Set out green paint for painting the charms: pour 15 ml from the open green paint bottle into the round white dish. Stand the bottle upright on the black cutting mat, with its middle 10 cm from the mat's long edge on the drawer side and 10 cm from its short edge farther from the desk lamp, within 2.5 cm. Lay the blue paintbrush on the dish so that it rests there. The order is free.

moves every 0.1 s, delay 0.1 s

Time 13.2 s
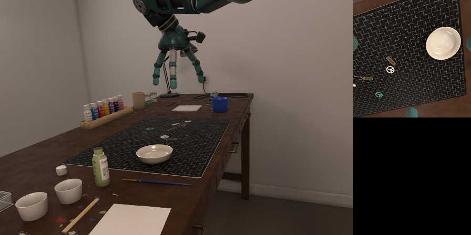C514 R497518439500600500409500459148t500416653i573542653m427542653e534463391

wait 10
R497502500501504502500t500506500i495497500m505497500
R493504500501508505500t500512500i490494500m510494500
R487507500502514509500t500511500i490494500m510494500
R482510500503520512500t500509500i491495500m509495500
R478512499503526514500t500506500i491495500m509495500
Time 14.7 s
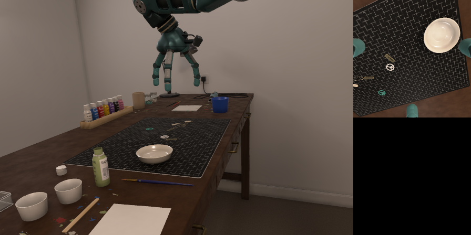C514 R494520439493600502405494471130t500427653i564537653m436537653e533461392

R475511497503530515500t500505500i491495500m509495500
R475509495503533515500t500505500i491495500m509495500
R477508492502534513500t500507500i491495500m509495500
R478505489500534511500t500508500i491495500m509495500
R479503488499535510500t500508500i490494500m510494500
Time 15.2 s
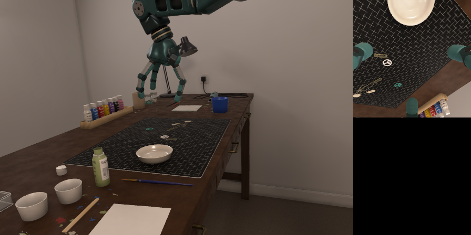C514 R479526436472594520411467531101t500437653i549528653m451528653e532462390

R481501487498535509500t500508500i490494499m510494499
R482499485497535508500t500508499i490494494m510494494
R482497484497536507500t500508500i489494489m511494489
R482496483496536507500t500509500i495497493m505497493
R483495481495535506500t500512493i496498493m504498493
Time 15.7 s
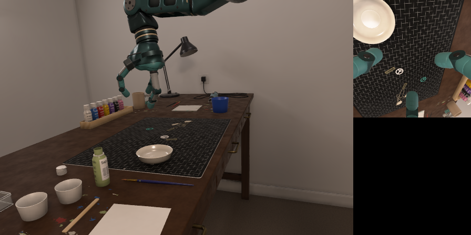C514 R470526429475591533450459576070t500449652i534520647m466520647e530463387

R484494481494535505500t500512489i498499496m502499496
R485492480494536505500t500509493i496498497m504498497
R485491480494536505500t500509501i488493494m512493494
R486491479493535505500t500500499i500500499m500500499
R486490479492535505500t500502496i499500499m501500499
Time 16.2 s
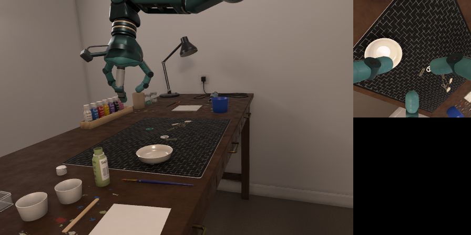C514 R462522418490593535513466593048t500465645i527516639m473516639e527464381

R486490479492535505500t500498495i506503502m494503502
R486488479492535505500t500500497
R486489479491535505500i503502501m497502501
R486489478491535505500
R487489479490534505500
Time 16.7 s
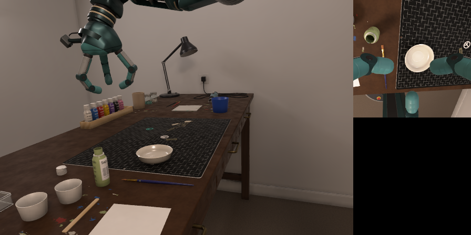C514 R454516406501597523572483568051t500466640i529517639m471517639e525466376

R487489480490534505500
R489490482491530504500
R491492485492525504500
R493494489494518503500
R496496493496512502500
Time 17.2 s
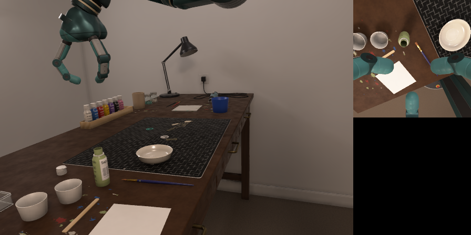C514 R448511395501600504598498518052t500466640i530517640m470517640e524468371

R498498497498506501500
hold
hold
hold
R501502500
R500506500e500506500
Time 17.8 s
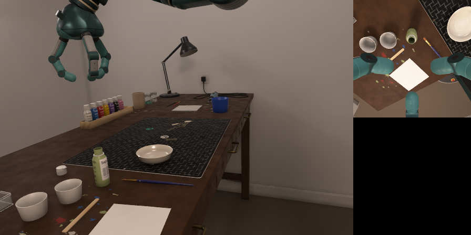C514 R447510393500600500600500507052t500466640i530517640m470517640e524469371

R500513500e500513500
R500519500e500519500
R500524500e500522500
R500525500e501523500
R500524500e500522500
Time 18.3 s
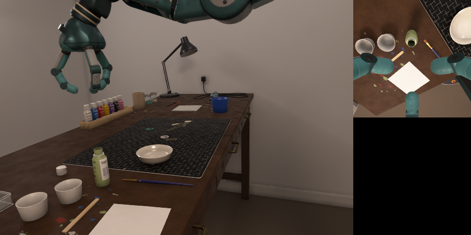C514 R447518393500600500600500507052t500466640i530517640m470517640e524477370

R500521500e500521500
R500519500e500521500
R500520500e500521500
R500521500e500521500
R500521499e500521500
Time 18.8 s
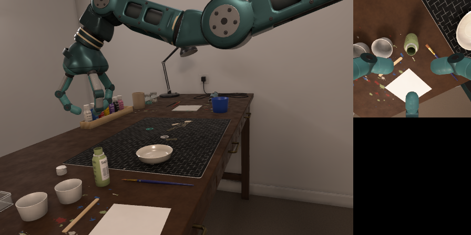C514 R447531393500600500600500507052t500466640i530517640m470517640e524489370

R500520499e500521500
R501521500e500521500
R501519500e500520500
R500516500e499518500
R500511500e499515500
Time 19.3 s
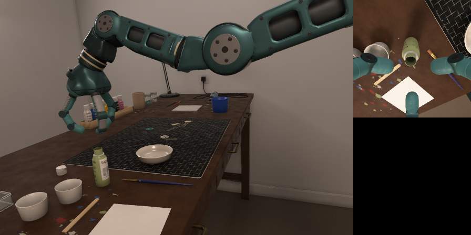C514 R447542393500600500600500507052t500466640i530517640m470517640e524500370

Re499508500
hold
R500500500
hold
hold
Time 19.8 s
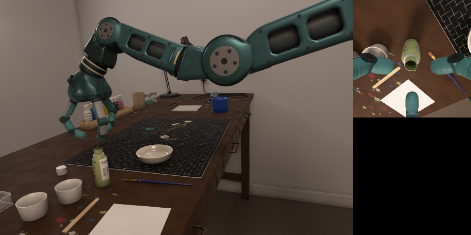C514 R447545393500600500600500507052t500466640i530517640m470517640e524504371

R500506499t500502497i498499497m502499497
R500513498t500503497i497498499m503498499
R500521498t500509495i489494495m511494495
R500527498t500502499i499499499m501499499
R501529498t500506497i490494493m510494493
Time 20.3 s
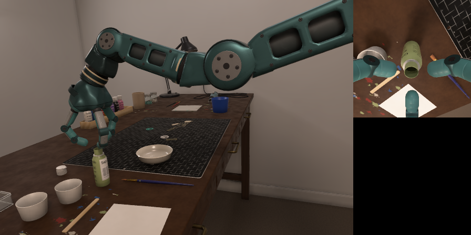C514 R447552392500600500600500507038t500472636i524514636m476514636e525506370

R501528499t500497501i504502500m496502500
R500521500i504502501m496502501
R500513500
R500506500
hold
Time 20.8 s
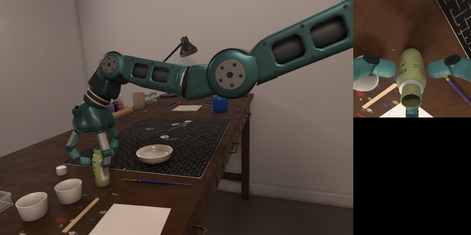C514 R447563392500600500600500507044t500469637i526515636m474515636e526510369

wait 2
Rt500503500i496498500m504498500
hold
Rt500503499i496498500m504498500
Rt500505500i496498500m504498500
Ri496498500m504498500
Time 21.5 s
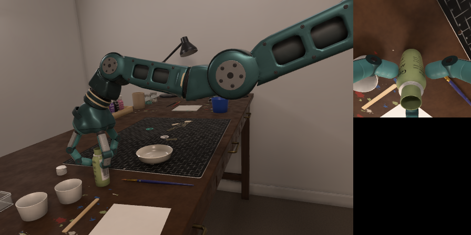C514 R447563392500600500600500507037t500473636i523513636m477513636e526510369

Ri496498500m504498500
Rt500498500i496498500m501499500
Rt500500499i498499499m502499499
Rt500503498i496498497m505497497
hold
R500498500i496498497
R500494500i496498498
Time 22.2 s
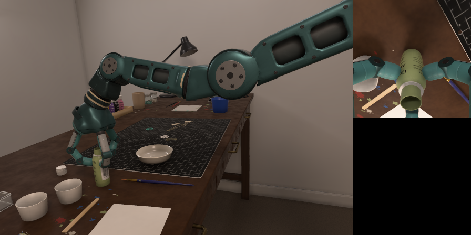C514 R447563392500600500600500507030t500476636i520511636m480511636e526510369

R501487502500498500500
R505480505500495500500
R511475511501489500500
R518473518502482499500
R523474524503475500500t500503498i495497497m506497497
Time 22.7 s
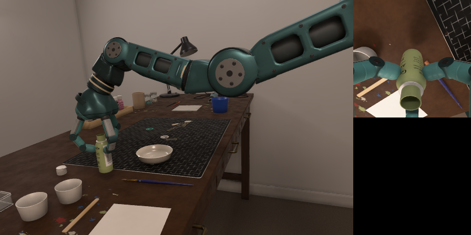C514 R450554396500600501598500519030t500476636i520511636m480511636e527509371

R528478530505470501500t500504498i494497497
R530486532508468501500
R530494532511468502500
R528501531515469503500m506497496
R525505530518470505500
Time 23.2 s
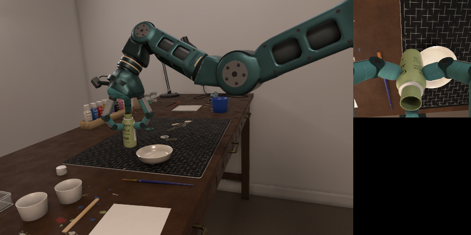C514 R465546413492598515572495569029t500476636i519511636m480511636e533511382

R521507527518474505500
R517508523517479505500
R513507517515484505500
R508506512511489504500
R504503506506494502500
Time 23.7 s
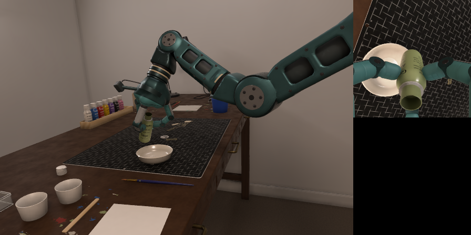C514 R474549426471588537540476588029t500476636i519511636m480511635e543524384

R501501502502498500500
hold
R500500500
hold
hold
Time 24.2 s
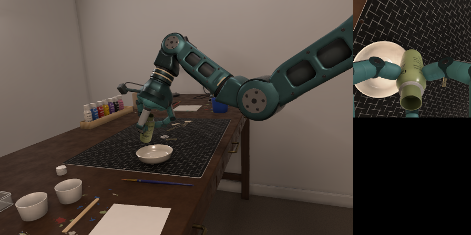C514 R474550427469587539537474589029t500476636i519511636m480511635e544525384

hold
R500499500501501502500
R500500500503503505500m506498497
R500501499505504509500
R499502499506503514500
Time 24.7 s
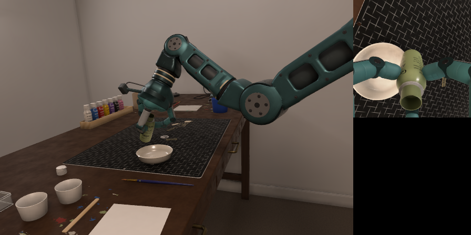C514 R474550428466584542541473587029t500476636i519511636m480511635e546527383

R498504499508501518500
R498505500508500520500
R498506500507497522500m506498497
R497507500507495523500i494497497m506498497
R498506499507495523500i494497497m506498497
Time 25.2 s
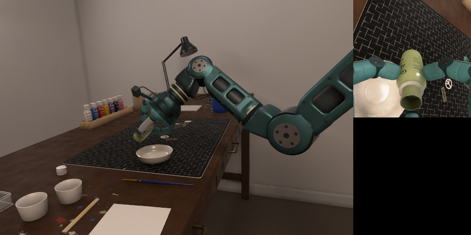C514 R472552428438561550549480585029t500476636i519511636m480511635e558542376

R499504499507495523500t500504497i494497497m506498497
R499501499508496523500i494497497m506498497
R499499499510497522500i494497497m506498498
R500497499511498519500t500503498i494497497m506498497
R501496500510500515500i494497497m506498497
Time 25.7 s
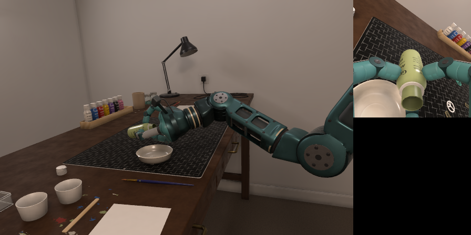C514 R470551427416518551550488586029t500476635i519511636m480511636e573553367

R501496500508500511500t500505499i493496497m507496497
R500498499505500507500
R500499500503500504500
R500500500501500501500
hold
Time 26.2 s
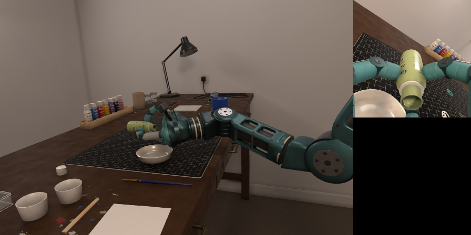C514 R471550427415503552552488585029t500476636i519511636m480511636e575554365

R500499499
Rm508495496
hold
hold
hold
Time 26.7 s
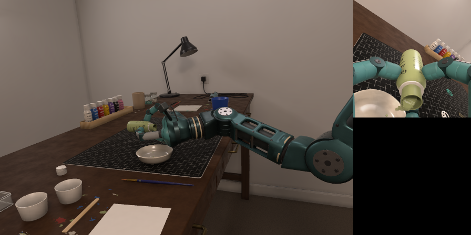C514 R471550427415504552552488585029t500476636i519511636m481511636e575554365

hold
hold
hold
hold
hold
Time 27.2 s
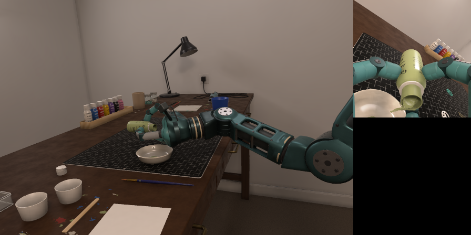C514 R471550427415504552552488585029t500476636i519511636m481511636e575554365

R500498500502500503500
R501496500503500505500
hold
hold
hold
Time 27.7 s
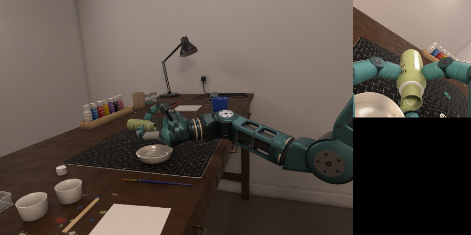C514 R471549427415499552552488584029t500476636i519511636m481511636e575554365

hold
hold
hold
hold
hold
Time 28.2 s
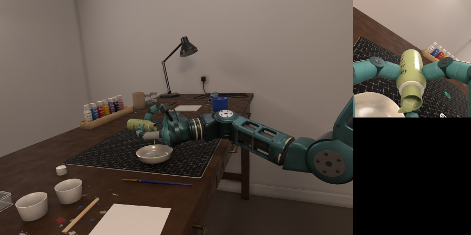C514 R471549427415499552552488584029t500476636i519511636m481511636e575554365

hold
hold
R500499500501500501500
R500498500501500502500
hold
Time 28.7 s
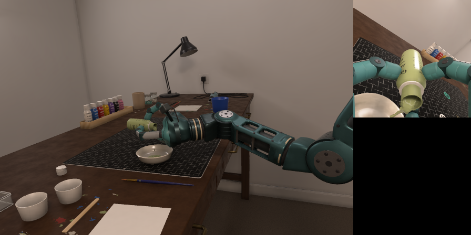C514 R471548427415497552552488584029t500476636i519511636m481511636e575554365

hold
R500500499
hold
hold
hold
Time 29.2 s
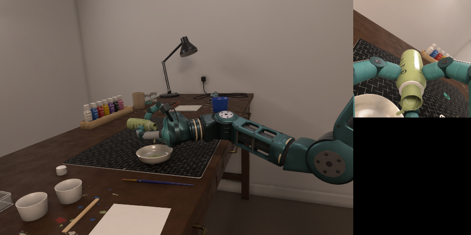C514 R471548427415497552552488584029t500476636i519511636m481511636e575554365

hold
hold
hold
R500499500501500501500
R501498500502500502500
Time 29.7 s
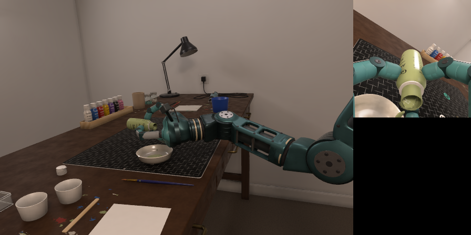C514 R471548427415497552552488584029t500476636i519511636m481511636e575554365

R501498500
R500499500
hold
R500500500
R500503500498500496500
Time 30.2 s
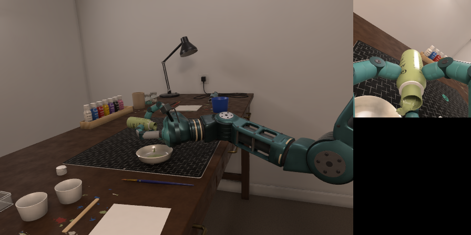C514 R471548427415494552553488584029t500476636i519511636m481511636e575554365

R499506500495500492500
R499506500492500489500
R499505500490500486500
R500504501491500487500
R500503501494500491500
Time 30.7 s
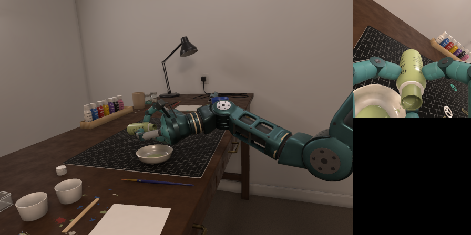C514 R470551427416517552550488586029t500476636i519511636m481511636e574553366

R500502500497500495500
hold
hold
hold
hold
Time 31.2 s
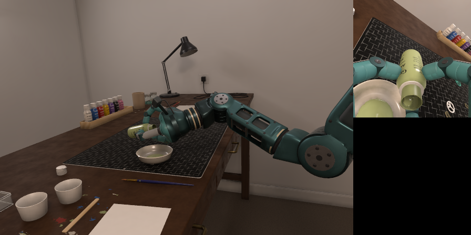C514 R471552427417524551549488586029t500476636i519511636m481511636e572552368

hold
hold
hold
hold
hold
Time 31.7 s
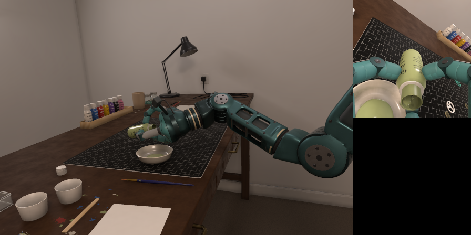C514 R471552427417524551549488586029t500476636i519511636m481511636e572552368

hold
hold
hold
R500498500504500507500
R500495499508500513500
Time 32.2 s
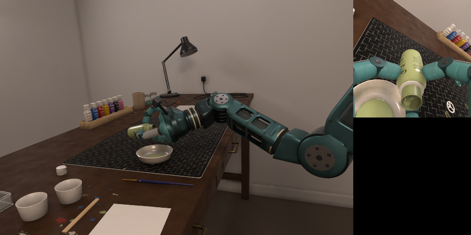C514 R470552427417523551550488586029t500476636i519511636m481511636e572552368

R501495499509500514500
R502494499509500513500
R502493500508500511500
R501493500506500508500
R501495500503500505500
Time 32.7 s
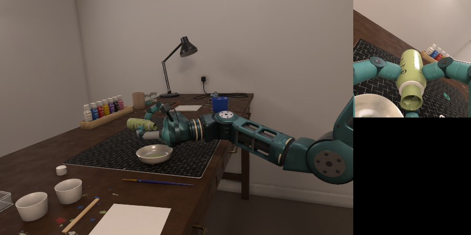C514 R471548427415495552552488584029t500476636i519511636m481511636e575554365

R500498499501500502500
hold
R500500500500500499500
R500504500497500496500
R499507501494500492500
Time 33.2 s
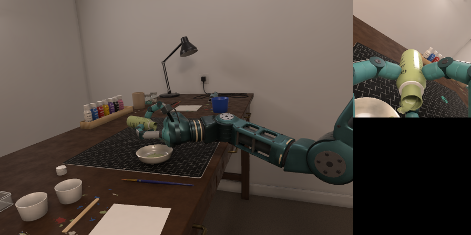C514 R471547427415493552553488584029t500476636i519511636m481511636e575554365

R498507500492500488500
R499506500491500486500
R500505500491500487500
R500504501493500489500
R500502500496500493500
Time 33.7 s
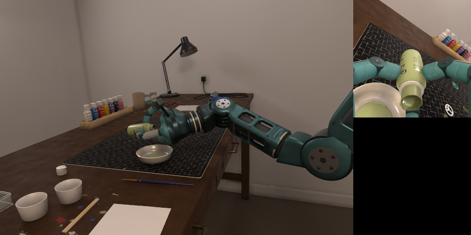C514 R471552427416520551550488586029t500476636i519511636m481511636e573553367

R500500500
hold
hold
hold
R500500500
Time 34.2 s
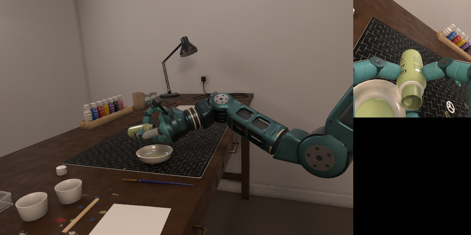C514 R471552427417524551550488586029t500476636i519511636m481511636e572552368

hold
hold
hold
hold
hold
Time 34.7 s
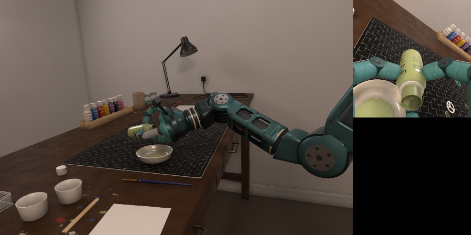C514 R470552427417524551550488586029t500476636i519511636m481511636e572552368

hold
hold
R500501500498500497500
R500502501496501492500
R500500501494502486500
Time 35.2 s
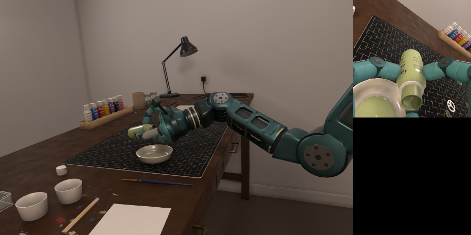C514 R471553427418528551549488586029t500476636i519511636m481511636e572552368

R500499501493504481500
R501496501494505478500
R504493501493506477500
R509488501490508477500
R514486501485509478500
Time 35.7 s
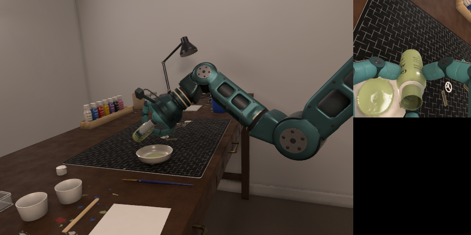C514 R472552428440562551551479584029t500476636i519511636m481511636e561545374

R521484501479512481500
R528483502475516483500
R533484501474519485500
R536487500474521486500
R535493498477524489500
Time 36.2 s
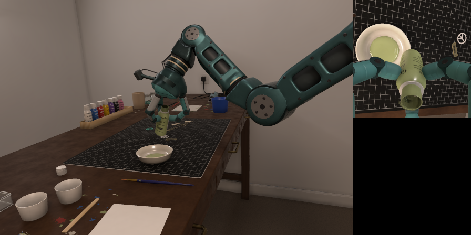C514 R490544428482595526571494571029t500476636i519511636m481511636e550527389

R531500497480527491500
R521510494484527494500
R509519492489524496500
R501525494494517498500
R497527496498509500500
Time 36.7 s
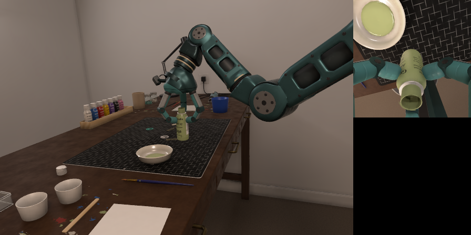C514 R500549426499600504593499536029t500476636i519511636m481511636e553528390

R496525498
R497522499
R498518499
R499514500
R500509500
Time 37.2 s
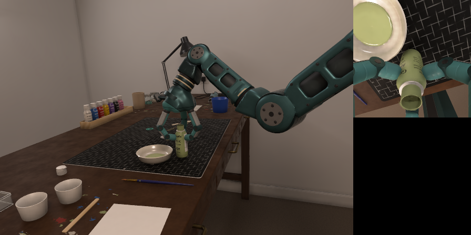C514 R498562425499600503595500532029t500476636i519511636m481511636e556534386

R500504500
hold
hold
hold
R500502499
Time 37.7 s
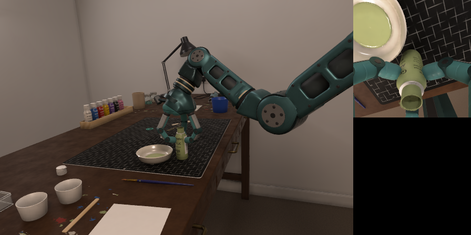C514 R498563425499600503595500532029t500476636i519511636m481511636e556535386

hold
hold
hold
R500502500
hold
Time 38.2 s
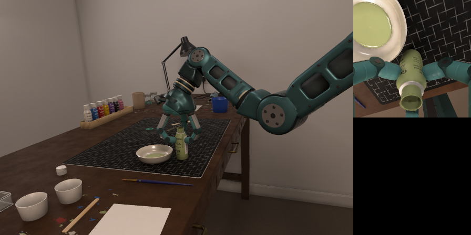C514 R498563425499600503595500532029t500476636i519511636m481511636e556535386

hold
hold
hold
hold
Rt500503499i496498498m504498498
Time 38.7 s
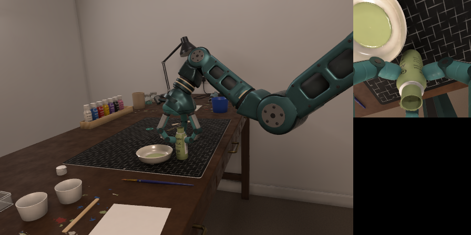C514 R498563425499600503595500532029t500476636i519511636m481511636e556535386

Rt500499500i499500500m501500500
Ri501500500m499500500
Rt500498500i501501500m499501500
Rt500498500i502501500m498501500
Rt500497500i503502500m497502500
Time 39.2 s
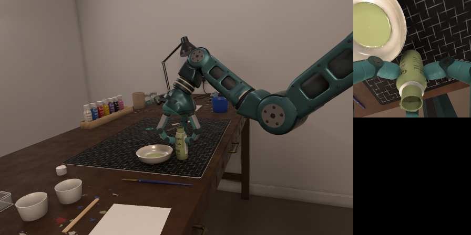C514 R498563425499600503595500532032t500474636i521512637m479512636e556535386

Rt500495500i506503500m495503500
Rt500497500i504502500
hold
hold
hold
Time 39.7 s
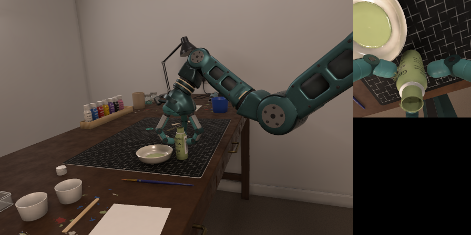C514 R498563425499600503595500532043t500470636i526515637m474515636e556535385

hold
R500494500t500498500i502501499m498501500
R500486499
R501477498i502501500
R504472495
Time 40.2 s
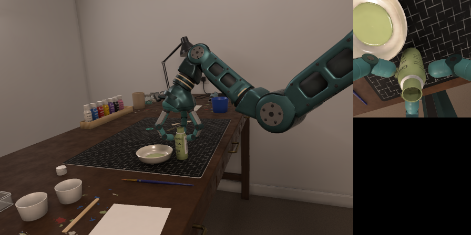C514 R498559424499600503595500532046t500468636i527516636m473516636e556534386

R508472488
R511477483
R511485484499501500500
R508491488
R504497494
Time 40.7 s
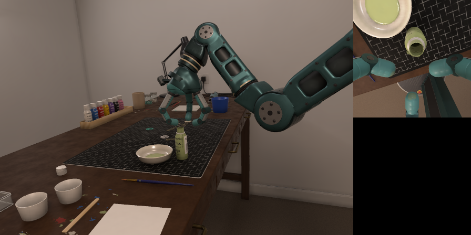C514 R504547417498600503595501531047t500468636i528516636m472516636e555533386

R501500498
hold
hold
R495501494t500505500i495497500m505497500
R489504486t500510500i490494500m510495500
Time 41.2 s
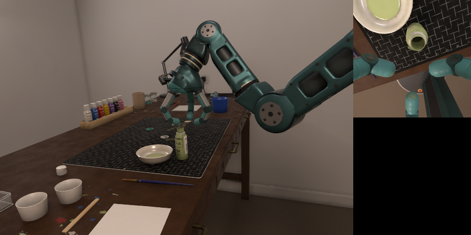C514 R504547417499600503595501531047t500468636i528516636m472516636e555534386

R481509476500501499500t500507500
R474514468500502499500t500504500i495497500m504498500
R470521464499502500500t500502500i497499500m503498500
R470526464499502500500
R472528468499502500500t500500501m501500500
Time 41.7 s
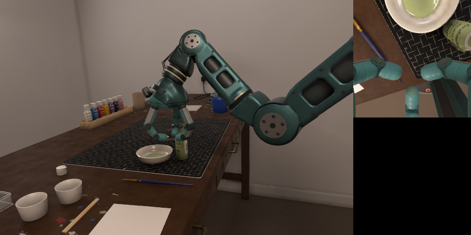C514 R491555401500600502596500528027t500477636i518510637m481511636e551537376

R475528472499502500500t500501499i497498498m503498498
R481522479t500501500i500500499m501500500
R488515486499501501500t500501499i498499499m502499499
R495507494t500501500i501501501m499501501
R499502499
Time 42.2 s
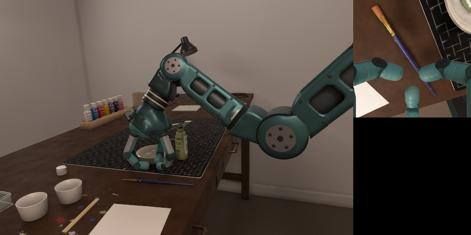C514 R481566389500600500597500526023t500479636i516509635m484509636e549540367

hold
hold
R500504499
R500509499500499500500
R501515498
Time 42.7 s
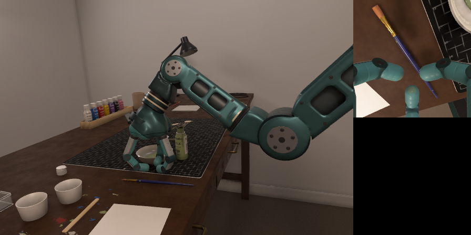C514 R481568389500600500597500526024t500479636i517510636m483510636e550541366

R501519498500499500500
R501518498
R500514499
R500510500
R500506500
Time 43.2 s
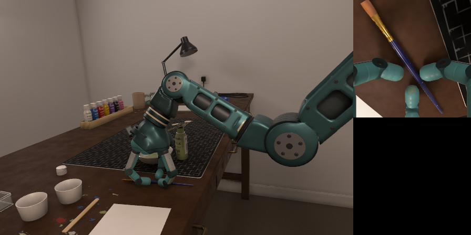C514 R481576388500600500596500527024t500479636i517510636m483510636e552543365

R500503500
hold
hold
Rt500505500i496498500m504498500
hold
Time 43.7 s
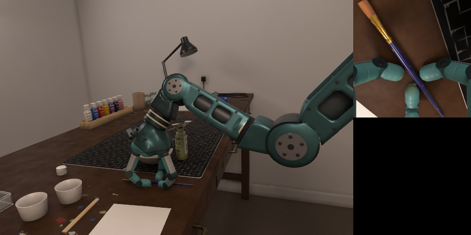C514 R481577388500600500596500527024t500479636i517510636m483510636e553544364

Ri496498500m504498500
Rt500504500i496498500m504498500
Ri496498500m504498500
Rt500504501i496498501m504498501
Rt500504501i500500501m504498501
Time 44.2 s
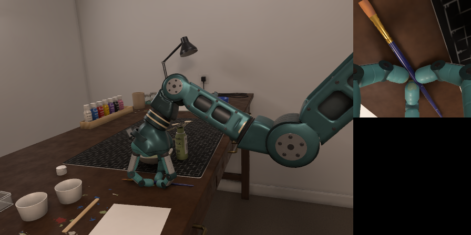C514 R481577388500600500596500527010t500486636i512507636m488507636e553544364

Rt500504500m504498500
Rt500505500m505497500
Rt500505499m505497499
Rt500505500m505497500
Rt500501498i497498498m502499498
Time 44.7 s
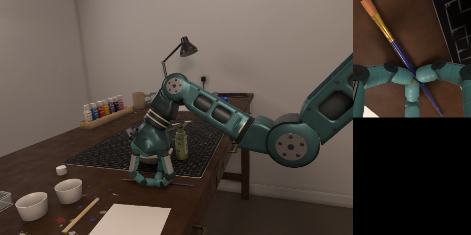C514 R481577388500600500596500527004t500492637i513508637m493504637e553544364

Rt500502497i494497496m504498496
hold
R500501501t500503498
R500498501
R500493501
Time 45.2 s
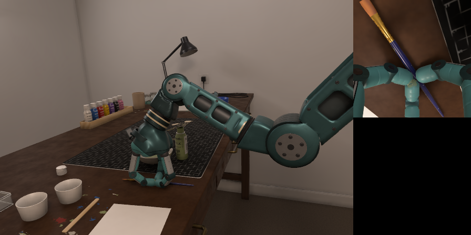C514 R481577388500600500596500527004t500492636i513507636m493504636e553544364

R500486500
R500484500t500502498
R500486500t500502499i496498498m503498498
R500491500
R500496500
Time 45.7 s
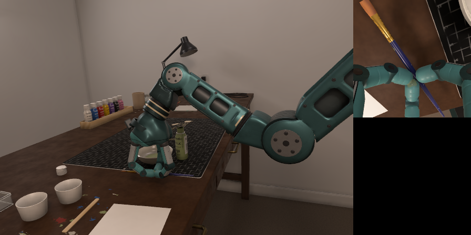C514 R481570388500600500596500527004t500492636i513507636m493504637e551542366

hold
hold
R499497505500501500500
R498493512500503500500
R497489523500506500500
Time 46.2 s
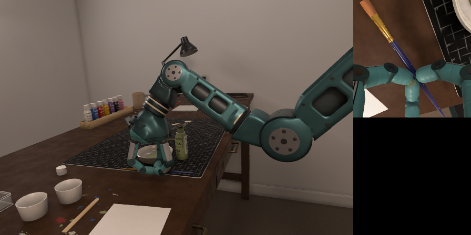C514 R481569390500600500597500526004t500492636i513507636m493504637e551541366

R496486533500509500500
R495485542500511500500
R495488547500512500500
R496493545501512500500
R498497539501511500500
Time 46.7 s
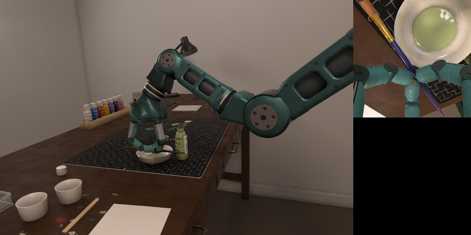C514 R478563410500600499600500507004t500492636i513507636m493504637e546532376

R499500528500508500500t500502498i495497497m504498497
R500502518500505501500
R500502508
R500500502501501500500i496498498m503498498
hold
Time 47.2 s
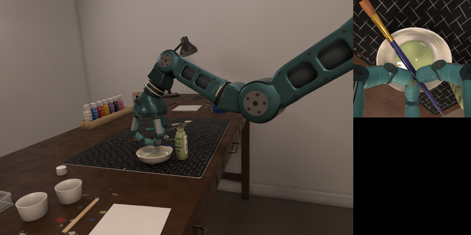C514 R477563422500600499600500496004t500492636i513507636m493504637e545527383

hold
hold
hold
R500504499
R499507499
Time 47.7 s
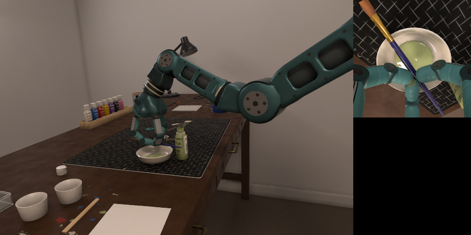C514 R477563422500600500600500496004t500492636i513507636m493504637e544527383

R499510499
R500510500
R500508500
R500505500
hold
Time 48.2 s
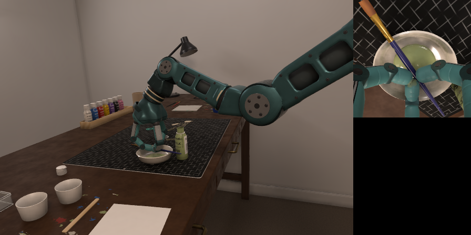C514 R477568421500600500600500496004t500492636i513507636m493504637e545528382

hold
hold
hold
hold
hold
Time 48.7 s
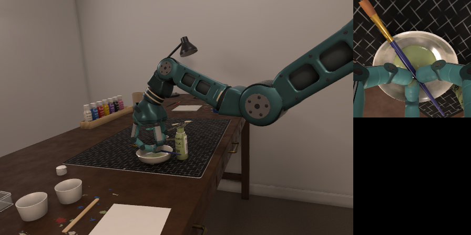C514 R477568421500600500600500496004t500492636i513507636m493504637e545528382

Rt500501499m502499498
Rt500497500i499499499m498501499
Rt500492501i502501500m493504500
Rt500490500i504502500m491505500
Rt500492500i505503500m492505500
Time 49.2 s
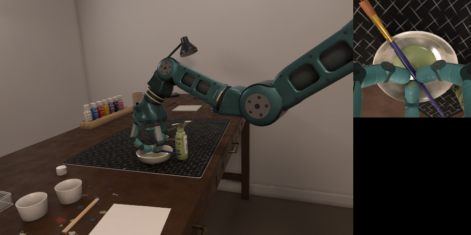C514 R477568421500600500600500496011t500486637i513508636m489506636e545528382

Ri503502500m496503500
hold
hold
R500499500t500496500i503502500m496502500
R500495500t500491500i508505500m492505500
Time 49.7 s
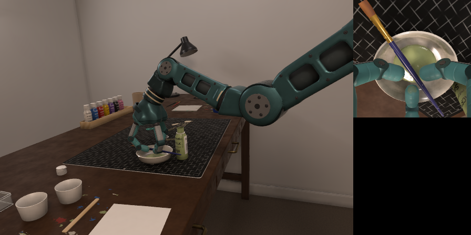C514 R477568421500600500600500496022t500480636i517510636m483510636e545528382

R500488500t500489501i509505500m491505500
R500478500i507504500m493504500
R500470499t500497500
R500464499
R501465500
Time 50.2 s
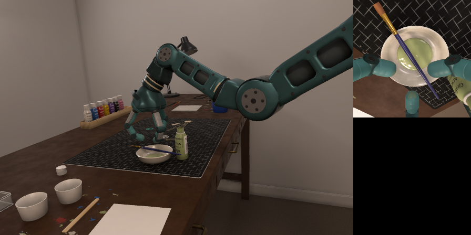C514 R477557421500600500600500496044t500469637i526515636m474515636e544525383

R500473500
R500483500
hold
hold
hold
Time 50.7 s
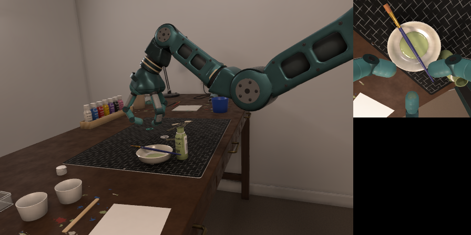C514 R477547421500600500600500496044t500469637i526515636m473515636e541520385

R500500500
hold
hold
hold
hold
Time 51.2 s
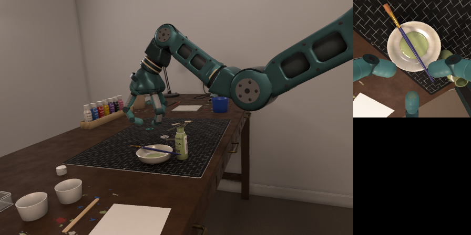C514 R477547421500600500600500496044t500469637i526515636m473515636e541520385

hold
hold
hold
hold
hold
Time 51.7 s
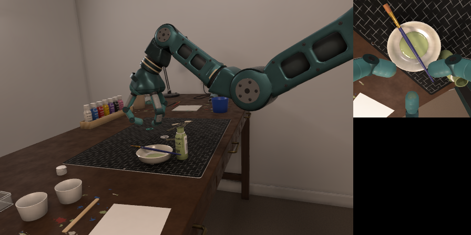C514 R477547421500600500600500496044t500469637i526515636m473515636e541520385

hold
hold
hold
hold
hold
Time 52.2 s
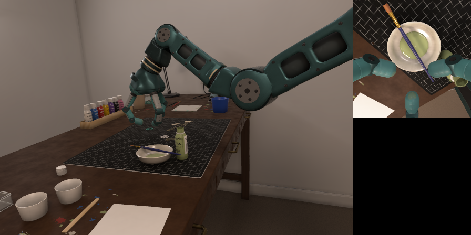C514 R477547421500600500600500496044t500469637i526515636m473515636e541520385

done
